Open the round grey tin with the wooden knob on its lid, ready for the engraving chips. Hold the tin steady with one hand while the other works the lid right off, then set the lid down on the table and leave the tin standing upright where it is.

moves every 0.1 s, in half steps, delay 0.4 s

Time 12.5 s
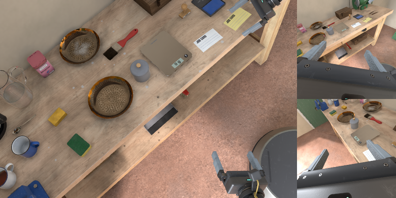C565 R551753436418551474470499595110e655727494 L533743306479542588593536505110e575750201

hold
R500504500 L500504500
R500516500e500518500 L500516500e500518500
R500534500e500534500 L500534500e500536500
R500550500e499550502 L500550500e501550498
R500556500e498556503 L500556500e502552497
R500554500e498556503 L500556500e502550497
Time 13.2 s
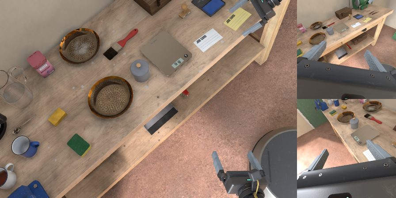C565 R551753436418551475470499595110e654727494 L533743306479542588593536505110e575750201

R500550500e499550502 L500550500e501548498
R500544500e500544500 L500542500e500544500
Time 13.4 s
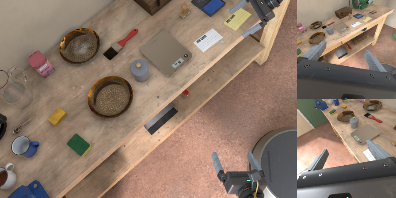C565 R551756436418551474470499595110e654731494 L533747306479542588593536505110e575753201

R501544498e501544498 L500542500e500544500
R500542500e502540497 L500540500e499544502
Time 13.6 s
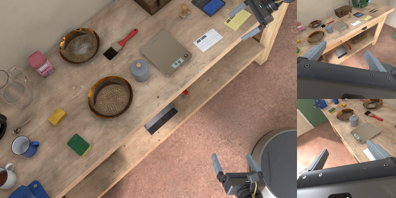C565 R551762436418551474470499595110e654736494 L533752306479542588593536505110e575758201

R500532500e505532496 L500534500e498540503
R500516500e504518498 Le498524503
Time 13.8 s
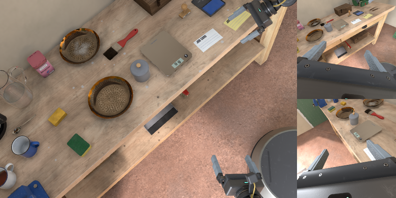C565 R551767436418551474470499595110e654741494 L533757306479542588593536505110e575763201

Re501504498
hold
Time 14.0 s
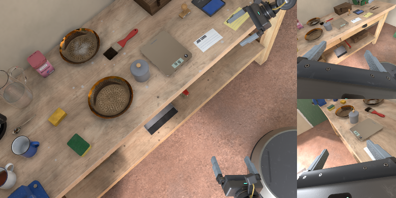C565 R551771436418551474470499595110e654745494 L533761306479542588593536505110e575767201

hold
hold
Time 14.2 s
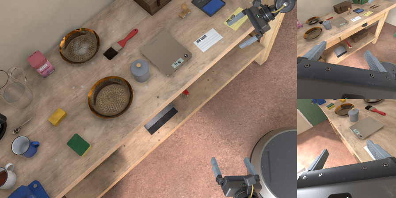C565 R551775436418551474470499595110e654749494 L533765306479542588593536505110e575771201

R500502500
R498506503 L496502505
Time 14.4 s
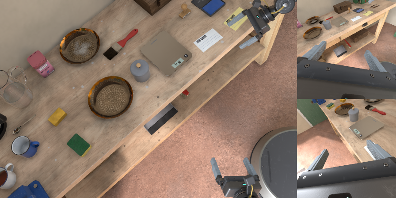C565 R551775436418551474470499595110e654749494 L533765306479542588593536505110e574772201

R496518509 L490504517501496498500
R488534519500498500500 L476506535502494497492
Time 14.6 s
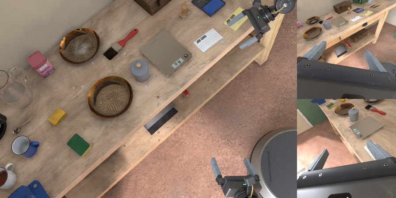C565 R551775436418551475470499595110e654749494 L533766306479542588593536505110e575772201

R481552525e482576517 L463510555505490494500
R471564531500496500500e496552509 L455512566505488494486
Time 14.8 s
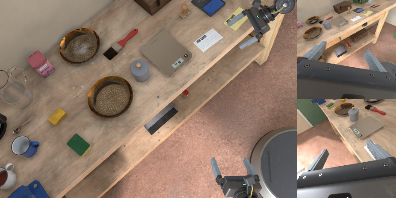C565 R551776436418551474470499595110e654750494 L533766306479542588593536505110e575772201

R459572531e498530506 L448514579504486491500
R443578532500496500500 L441514588507484490494
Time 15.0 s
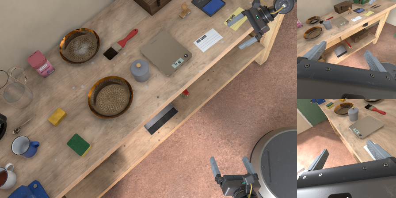C565 R551777437418551475470499595110e654752494 L532766308477542588593535507110e574772202

R423578525499496502500 L433516598508482489500
R406572521499496502500e409624501 L429518604508482489493
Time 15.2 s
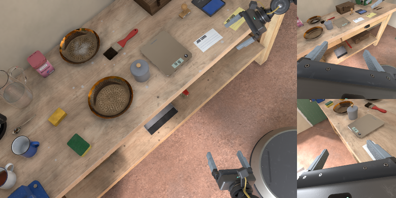C565 R549783440418551473469499595110e652760496 L528767314476541588594533510096e570773206

R396560511e388638488 L429516607508482489500
R392546501500498500500e381622475 L431516604507480490494
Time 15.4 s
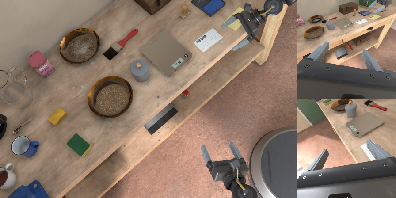C565 R544790443419551473467499595110e652763497 L523768321473540587594530515090e564773212

R390532489500496500500 L433516598507480490500
R385524483 L431516598508480489493
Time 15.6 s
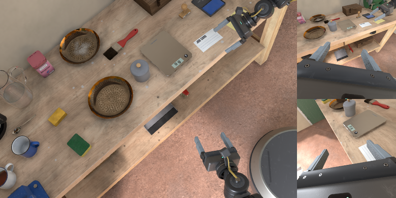C565 R537797445419551471466499594110e647770497 L516770331469539587594526522083e558775220

R383516482500498500500 L429516600508480489500
R383514479500498500500 L431516601508480489494
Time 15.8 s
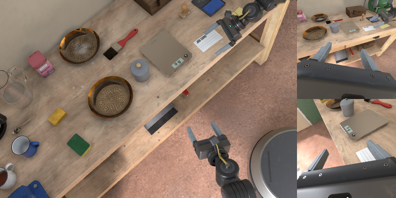C565 R526803447419551470465500594110e636783497 L509772342466538586594521527077e552775229

R384506477 L432516599507480490500
R385500473499498502500 L432514599507482490494
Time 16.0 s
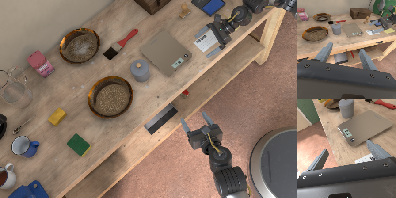C565 R516806445420551468463500593110e625793493 L503773351462537585592518534070e548776239

R385496473 L433514598507482490500
R386494471 L438514591507482490500
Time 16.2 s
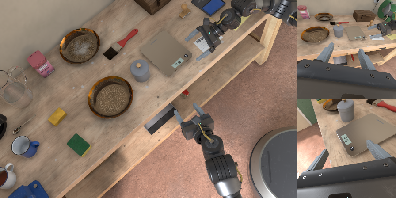C565 R504808443420551467462500592110e613798488 L496775361458537583591513540064e545776249

R391492472500500503500 L450510573508484493500
R398490473 L464506551505490496500
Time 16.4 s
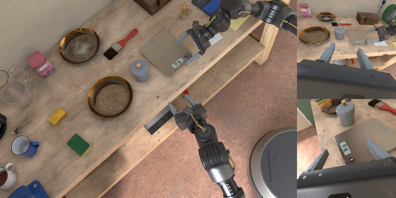C565 R493809441421551466461500592110e602800483 L489777371455537581589508546058e543776259

R421490478500500500500 L480502523504494498500
R445492483500500500500 L492498507500498500497
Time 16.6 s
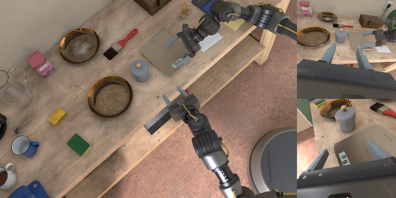C565 R482809438421551465460500592110e592800477 L483778380452537580586504550057e542776270

R470494493 L500498500500498500500
hold
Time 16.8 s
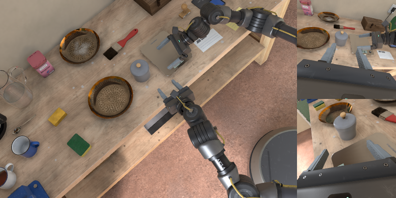C565 R471809435421550465459500591110e583798470 L478780387449536578584501555057e542775280

R499498502
hold
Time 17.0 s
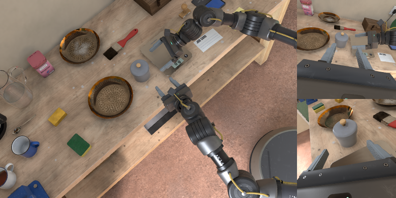C565 R464808433421551465459500591110e577795464 L476780389448536578583500556057e542774284

hold
hold
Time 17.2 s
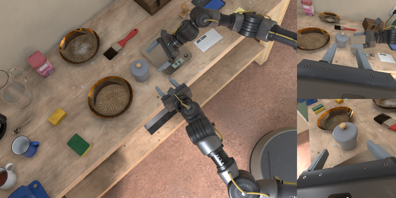C565 R461807432421550465459500591110e574793462 L476780389448536577583500556054e542774284

hold
R489508494
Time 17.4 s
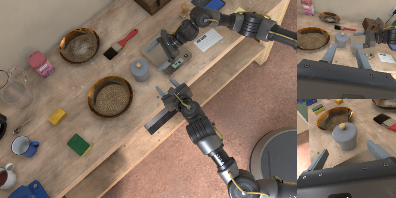C565 R461807433421550465459500591110e573793462 L476780389448536577583500556054e542774284

R476516489
R454530478
R438538473
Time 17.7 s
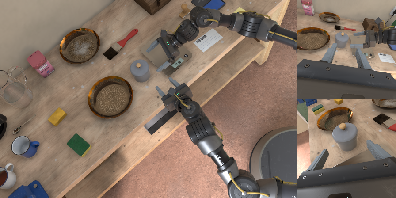C565 R461807432421550465459500591110e574793462 L476780389448536577583500556054e542774284

R436542469
R444538475500502500496
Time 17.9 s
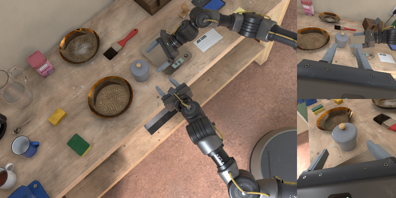C565 R460808432421550465459500591110e573793461 L477780389448536577583500556054e542774284

R457530480
R470524487
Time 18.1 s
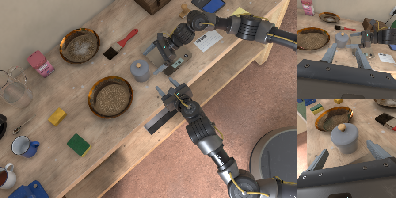C565 R455811430421550464459500591110e570792458 L476780389448536577583500556054e542774284

hold
R494504498
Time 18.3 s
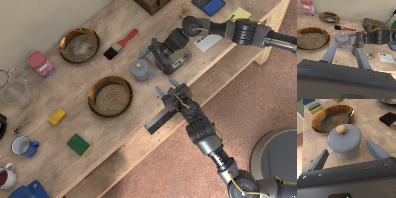C565 R449816427421550464459500591110e565790451 L476780389448536577583500556054e542774284

hold
R500500500500500500460
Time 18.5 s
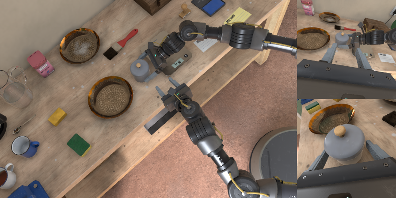C565 R445819425421550465459500591106e562788445 L476780389448536577583500556054e542774284

R500500500500500500460
R500500500500500500460
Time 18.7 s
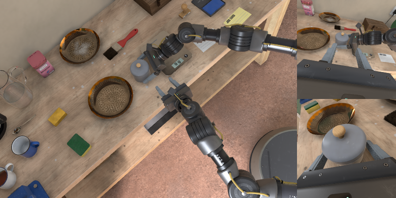C565 R444820424421550465459500591106e560787441 L476780389448536577583500556054e542774284

R500500500500500500490
R500500500500500500490
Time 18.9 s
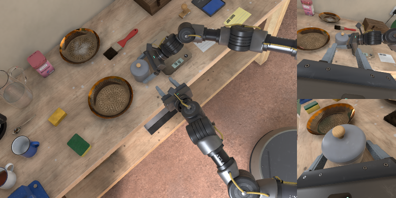C565 R443820425421550465460500591099e560787441 L476780389448536577583500556054e542774284

R500500500502500501490
hold
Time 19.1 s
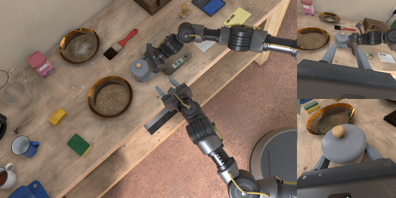C565 R443820425421550465459500591085e560786441 L476780389448536577583500556054e542774284

R500500500500500500500
hold
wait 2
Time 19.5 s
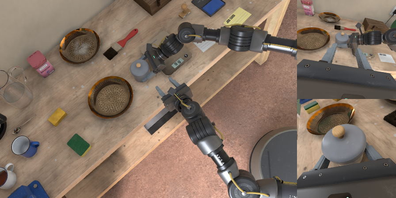C565 R443820424421550465459500591085e560787441 L476780389448536577583500556054e542774284

hold
R498488499
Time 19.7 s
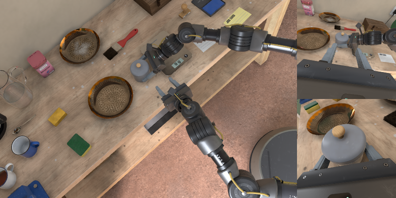C565 R443820425421550465459500591085e560787441 L476780389448536577583500556054e542774284

R501474496
R508448489500496500500
R523436477500490500500
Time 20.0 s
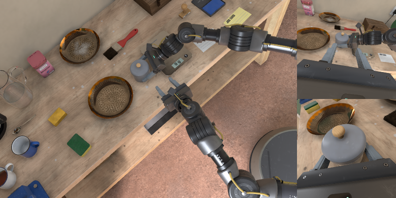C565 R443820425421550465459500591085e560786441 L476780389448536577583500556054e542774284

R542440454499480502500
R561462433500474500500
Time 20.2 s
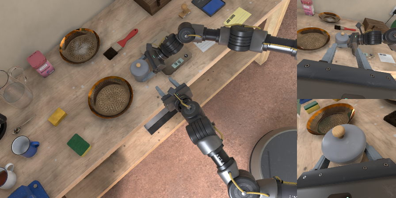C565 R443819425421550465459500591085e560786441 L476780389448536577583500556054e542774284

R572482419500468500500
R574490416500466500500e517534520
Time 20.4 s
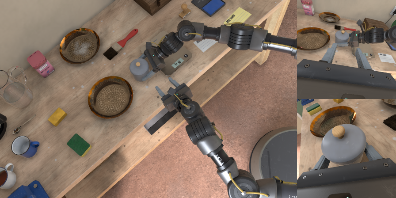C565 R444814423422550464458500591085e560785442 L476780389448536577583500556054e542774284

R570496420500468500500
R563496427500470500500
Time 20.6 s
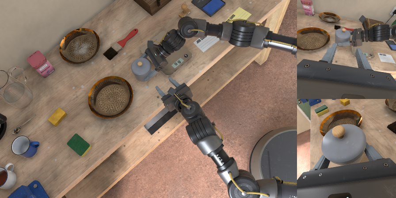C565 R449809418424550458452500588085e561784445 L476780389448536577583500556054e542774284

R548496446498478499500
R532496464498484499500
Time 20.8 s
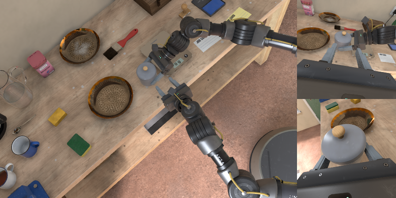C565 R456807410429550451443500582085e564787448 L476780389448536577583500556054e542774284

R516498482
hold
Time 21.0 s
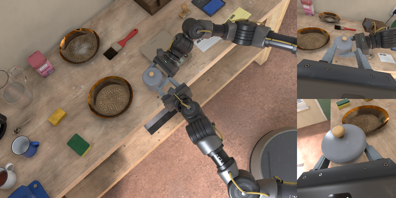C565 R462807403434550444435499576085e565790450 L476780389448536577583500556054e542774284

hold
R503500500499500502500
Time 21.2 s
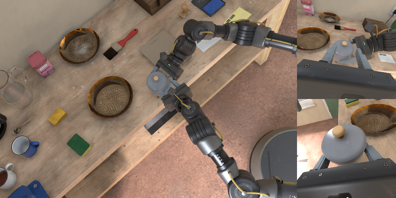C565 R467806398438550440430500571085e565792450 L476780389448536577583500556054e542774284

hold
R502498501
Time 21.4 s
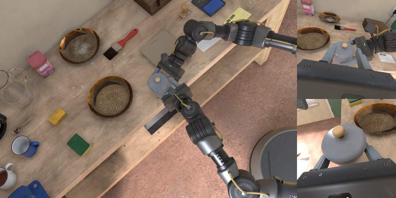C565 R468806397440551438428500570085e566792450 L476780389448536577583500556054e542774284

hold
L498502503
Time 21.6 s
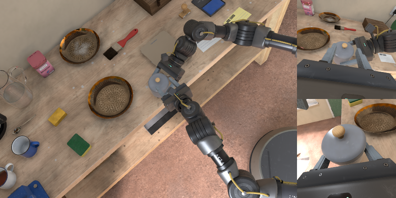C565 R468806397440550438428500570085e566792450 L476780389448536577583500556054e542774284

L494508508
L487520520500500500493
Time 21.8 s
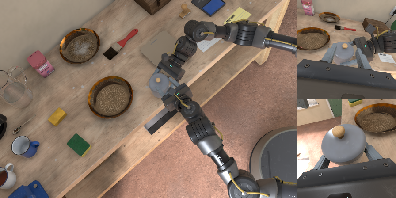C565 R468807397440550438428500570085e566793451 L476780389448536577583500556054e542774284

R500500500 L479530531
L474536541500500500488
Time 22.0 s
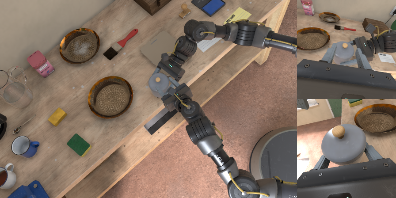C565 R468806397440550438428500570085e566792451 L476780389448536577583500556054e542774284

L475534539
L479528534
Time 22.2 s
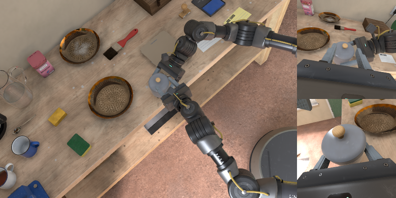C565 R468806397440550438428500570085e566792451 L475781390448536577583500556054e543774285

L482516527
L488508516
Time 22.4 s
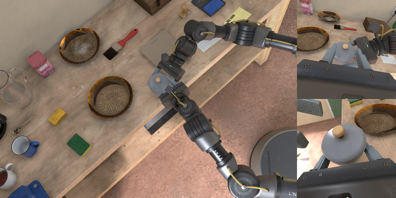C565 R468806397440550438428500570085e566792451 L473784394448536577583500556046e543775289

hold
L499500502500500500497
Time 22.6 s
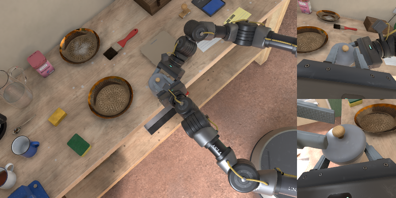C565 R468807397440550438428500570085e566792451 L471788398448536577583500556042e544775294

hold
L502498501500500500460
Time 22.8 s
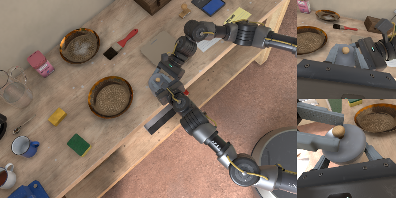C565 R468807397440550438428500570085e566792451 L469789400448536577583500556042e545775299

L503500500500500500461
L501500498
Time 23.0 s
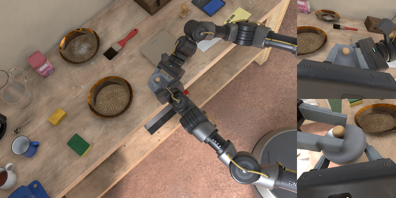C565 R468807397440550438428500570085e566792451 L468789400448536577583500556042e546774301

hold
hold
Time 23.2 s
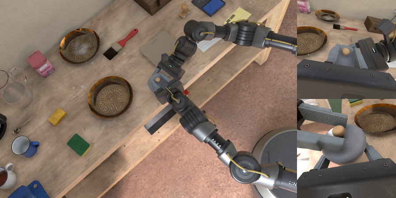C565 R468807397440550438428500570085e566792451 L468789401448536577583500556033e546774301

hold
hold
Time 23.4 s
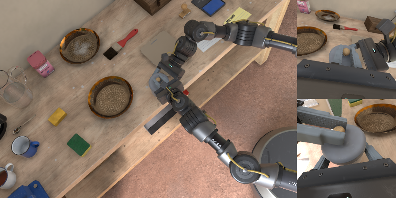C565 R468807397440550438428500570085e566793451 L468789401448536577583500556020e546774301

hold
hold
L503498500
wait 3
L501496498500498500500
L501492498500494500500
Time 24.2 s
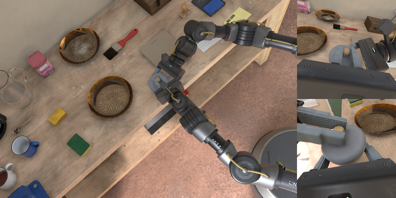C565 R468807397440550438428500570085e566793451 L468789401448536577583500556019e546774301

L501488498500492500500
L501488498500490500500
L501486498502490501500
L501488498500490500500
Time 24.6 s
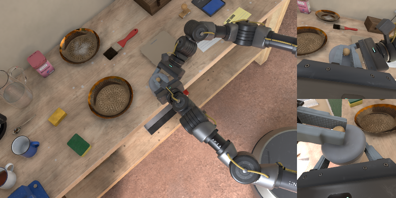C565 R468807397440550438428500570085e566793451 L468789401448536577583500556019e546774301

L501488498500492500500
L500486497500492500500
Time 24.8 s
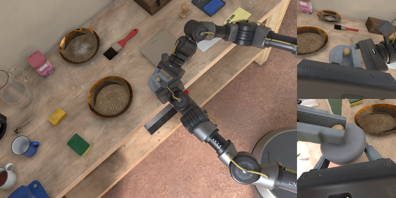C565 R468806397440550438428500570085e566793451 L468788400445536576581500559019e546774301

L494484491500492500500
L488478486500494500500
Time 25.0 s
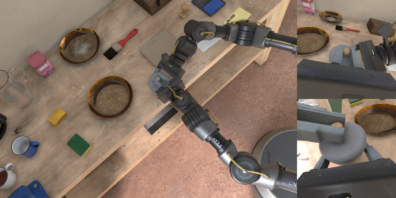C565 R468806397440550438428500570085e566793451 L468787400443536574579500561019e546774301

L483476480500496500500
L481478478
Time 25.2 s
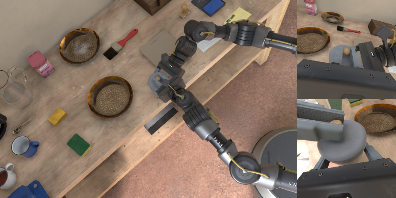C565 R468807397440550438428500570085e566793451 L468786400441536572577500564019e546774301

L485486484
hold
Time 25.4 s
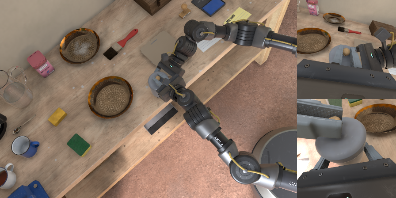C565 R468807397440550438428500570085e566792451 L468785400439536570575500566019e546773301

hold
hold
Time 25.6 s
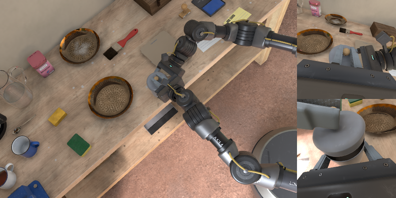C565 R468807397440550438428500570085e566792451 L466783398438536570575500567019e546772300

R492498511500504500500 L503498500
R478500526500508500500
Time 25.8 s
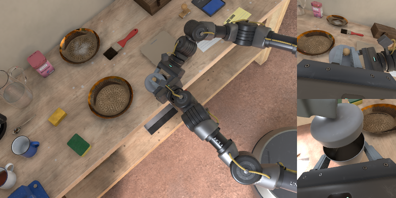C565 R468807397440550438428500570085e566792451 L465781396438536569574500567019e546770300

R458500549500514500500
R442502566500520500500 L500502500
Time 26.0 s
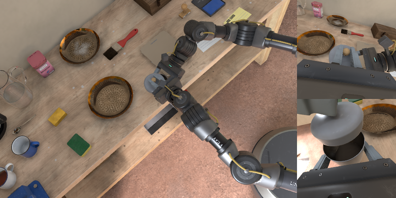C565 R468807397440550438428500570085e566792451 L464781396438536569574500567019e546770300

R428502581500528500500 L498512503
R424506588502530501500 L500524507500502500500
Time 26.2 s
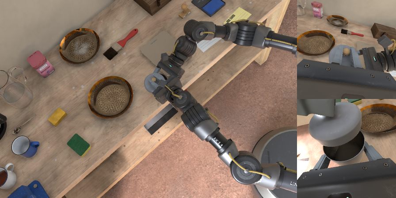C565 R467807398439550439429500571085e566792451 L465781396437536569574500567019e546770300

R422516589502532501500 L499548514500504500500
R430530580502532501500 L497568520500506500500
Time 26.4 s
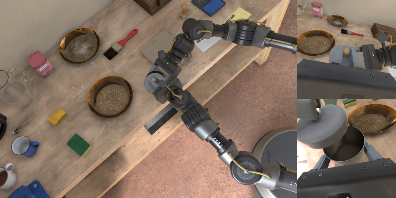C565 R462807403436550442433500574085e565790450 L465781396437536569574500567019e546770300

R454546553500528500500 L495586526500508500500
R478554526502522501500 L495594526500508500500
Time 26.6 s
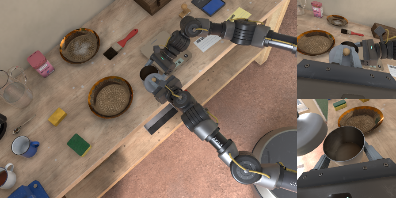C565 R455807411431550447440501580085e563787448 L464782397438536569574500567019e546770300

R496546509 L497594523502506501500
R500532503500506500500 L498588516
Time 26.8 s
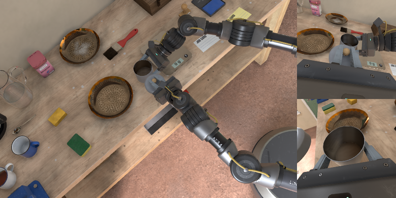C565 R448809419426550455448501585085e561782444 L464787398439536570576500566019e546772301

L499572504
R501504496500500500500 L501554498500500500500
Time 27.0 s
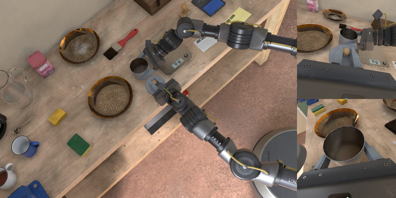C565 R444814424422550462456500590085e558780440 L463796401441536572577500563019e547776304

L501534498
L502526501
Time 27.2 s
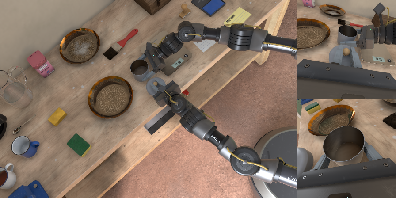C565 R443819425421550465459500591085e560786441 L463806403442536573579500562019e549781308

L500514500
hold
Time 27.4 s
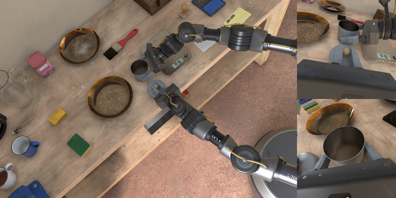C565 R443820425421550465460500592085e560787441 L463812404442536573579500562019e550785310

hold
R500502500500500500525 L500504497497500500531
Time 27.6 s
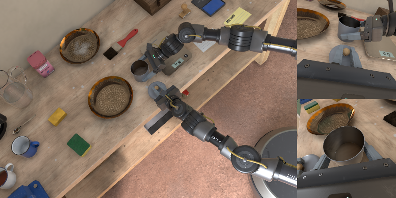C565 R443820425421550465459500591085e560787441 L463816404442536574579500562019e551787311

hold
hold
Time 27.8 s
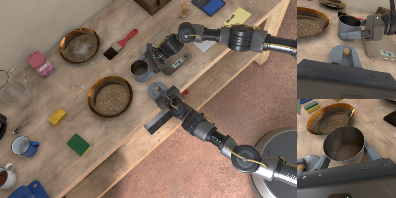C565 R444820425421550465459500591085e560787441 L463816404442535574579500562019e551788311

L500500500
hold
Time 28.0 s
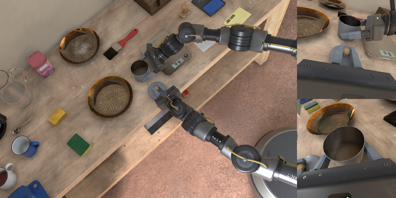C565 R444820425421550465459500591085e560787441 L463816404442535574579500562019e551788311

hold
R504494501 L504492495
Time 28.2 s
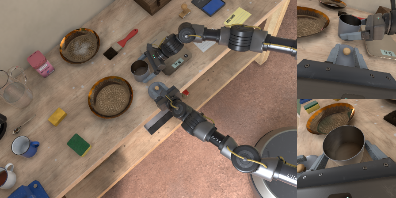C565 R444820425421550465459500591106e560787441 L463817403442536573579500562046e551788311

R514484505 L510484487
R530468513 L519470475501500498500
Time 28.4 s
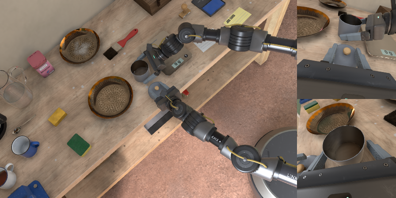C565 R444820425421550465459500591110e560787441 L463817403442536573579500562050e551788311

R548452519 L532454461
R562440524e544518568 L541438449500502500540e472508398
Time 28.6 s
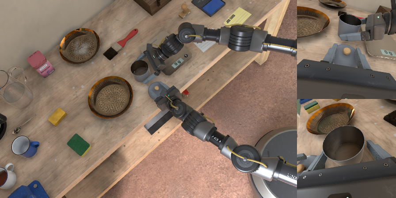C565 R444820425421550465459500591110e560787441 L463817403442536573579500562050e551788312

R565434527 L545432444500502500540
R556442525 L539440449500500500540
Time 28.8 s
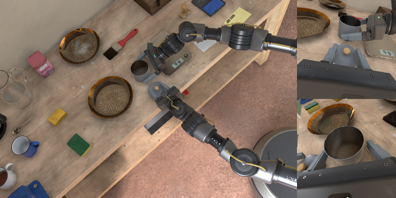C565 R445818425421550465459500591110e561788443 L464815402442536573578501562050e550788308

R541456519 L528456463500500500540
R526476509 L517476480500502500539
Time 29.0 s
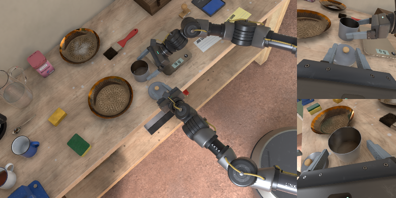C565 R450813427421550465460500592110e565790449 L467810398442536573578500562050e547789300

L506490492
R502498501
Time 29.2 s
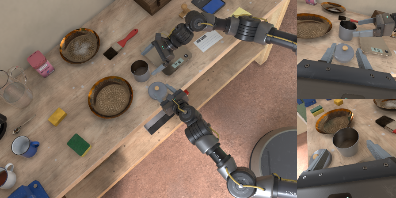C565 R456807430420550465460500592110e569791456 L472804392442536573579500562064e545790290

hold
hold
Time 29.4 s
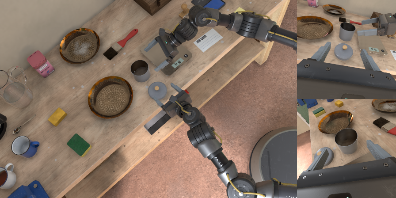C565 R460803432421550465460500592110e572790460 L474800389442536573578500562093e544789285

hold
hold
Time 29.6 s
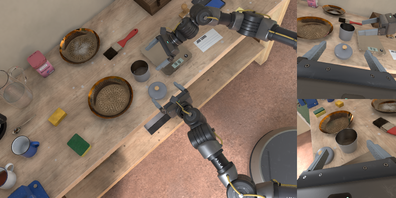C565 R461803432421550465460500591110e572790461 L475799389443536574579500561110e543788283

hold
hold
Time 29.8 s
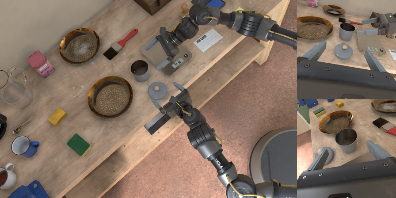C565 R461803432421550465459500591110e572790461 L475799389443536574579500561110e543788283

hold
hold
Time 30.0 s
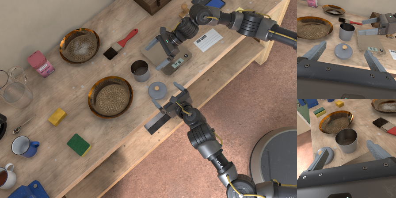C565 R461802432421550465459500591110e572790461 L475799389443536574579500561110e543788283

hold
hold
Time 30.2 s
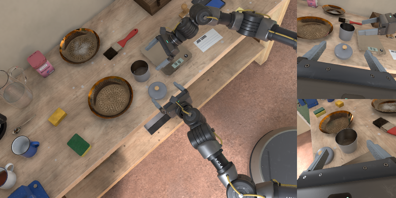C565 R461803432421550465459500591110e572790461 L475799389443536574579500561110e543788283

hold
hold
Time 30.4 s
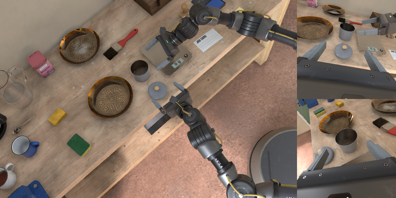C565 R461803432421550465459500591110e572790461 L475799389443536574579500561110e543788283

done
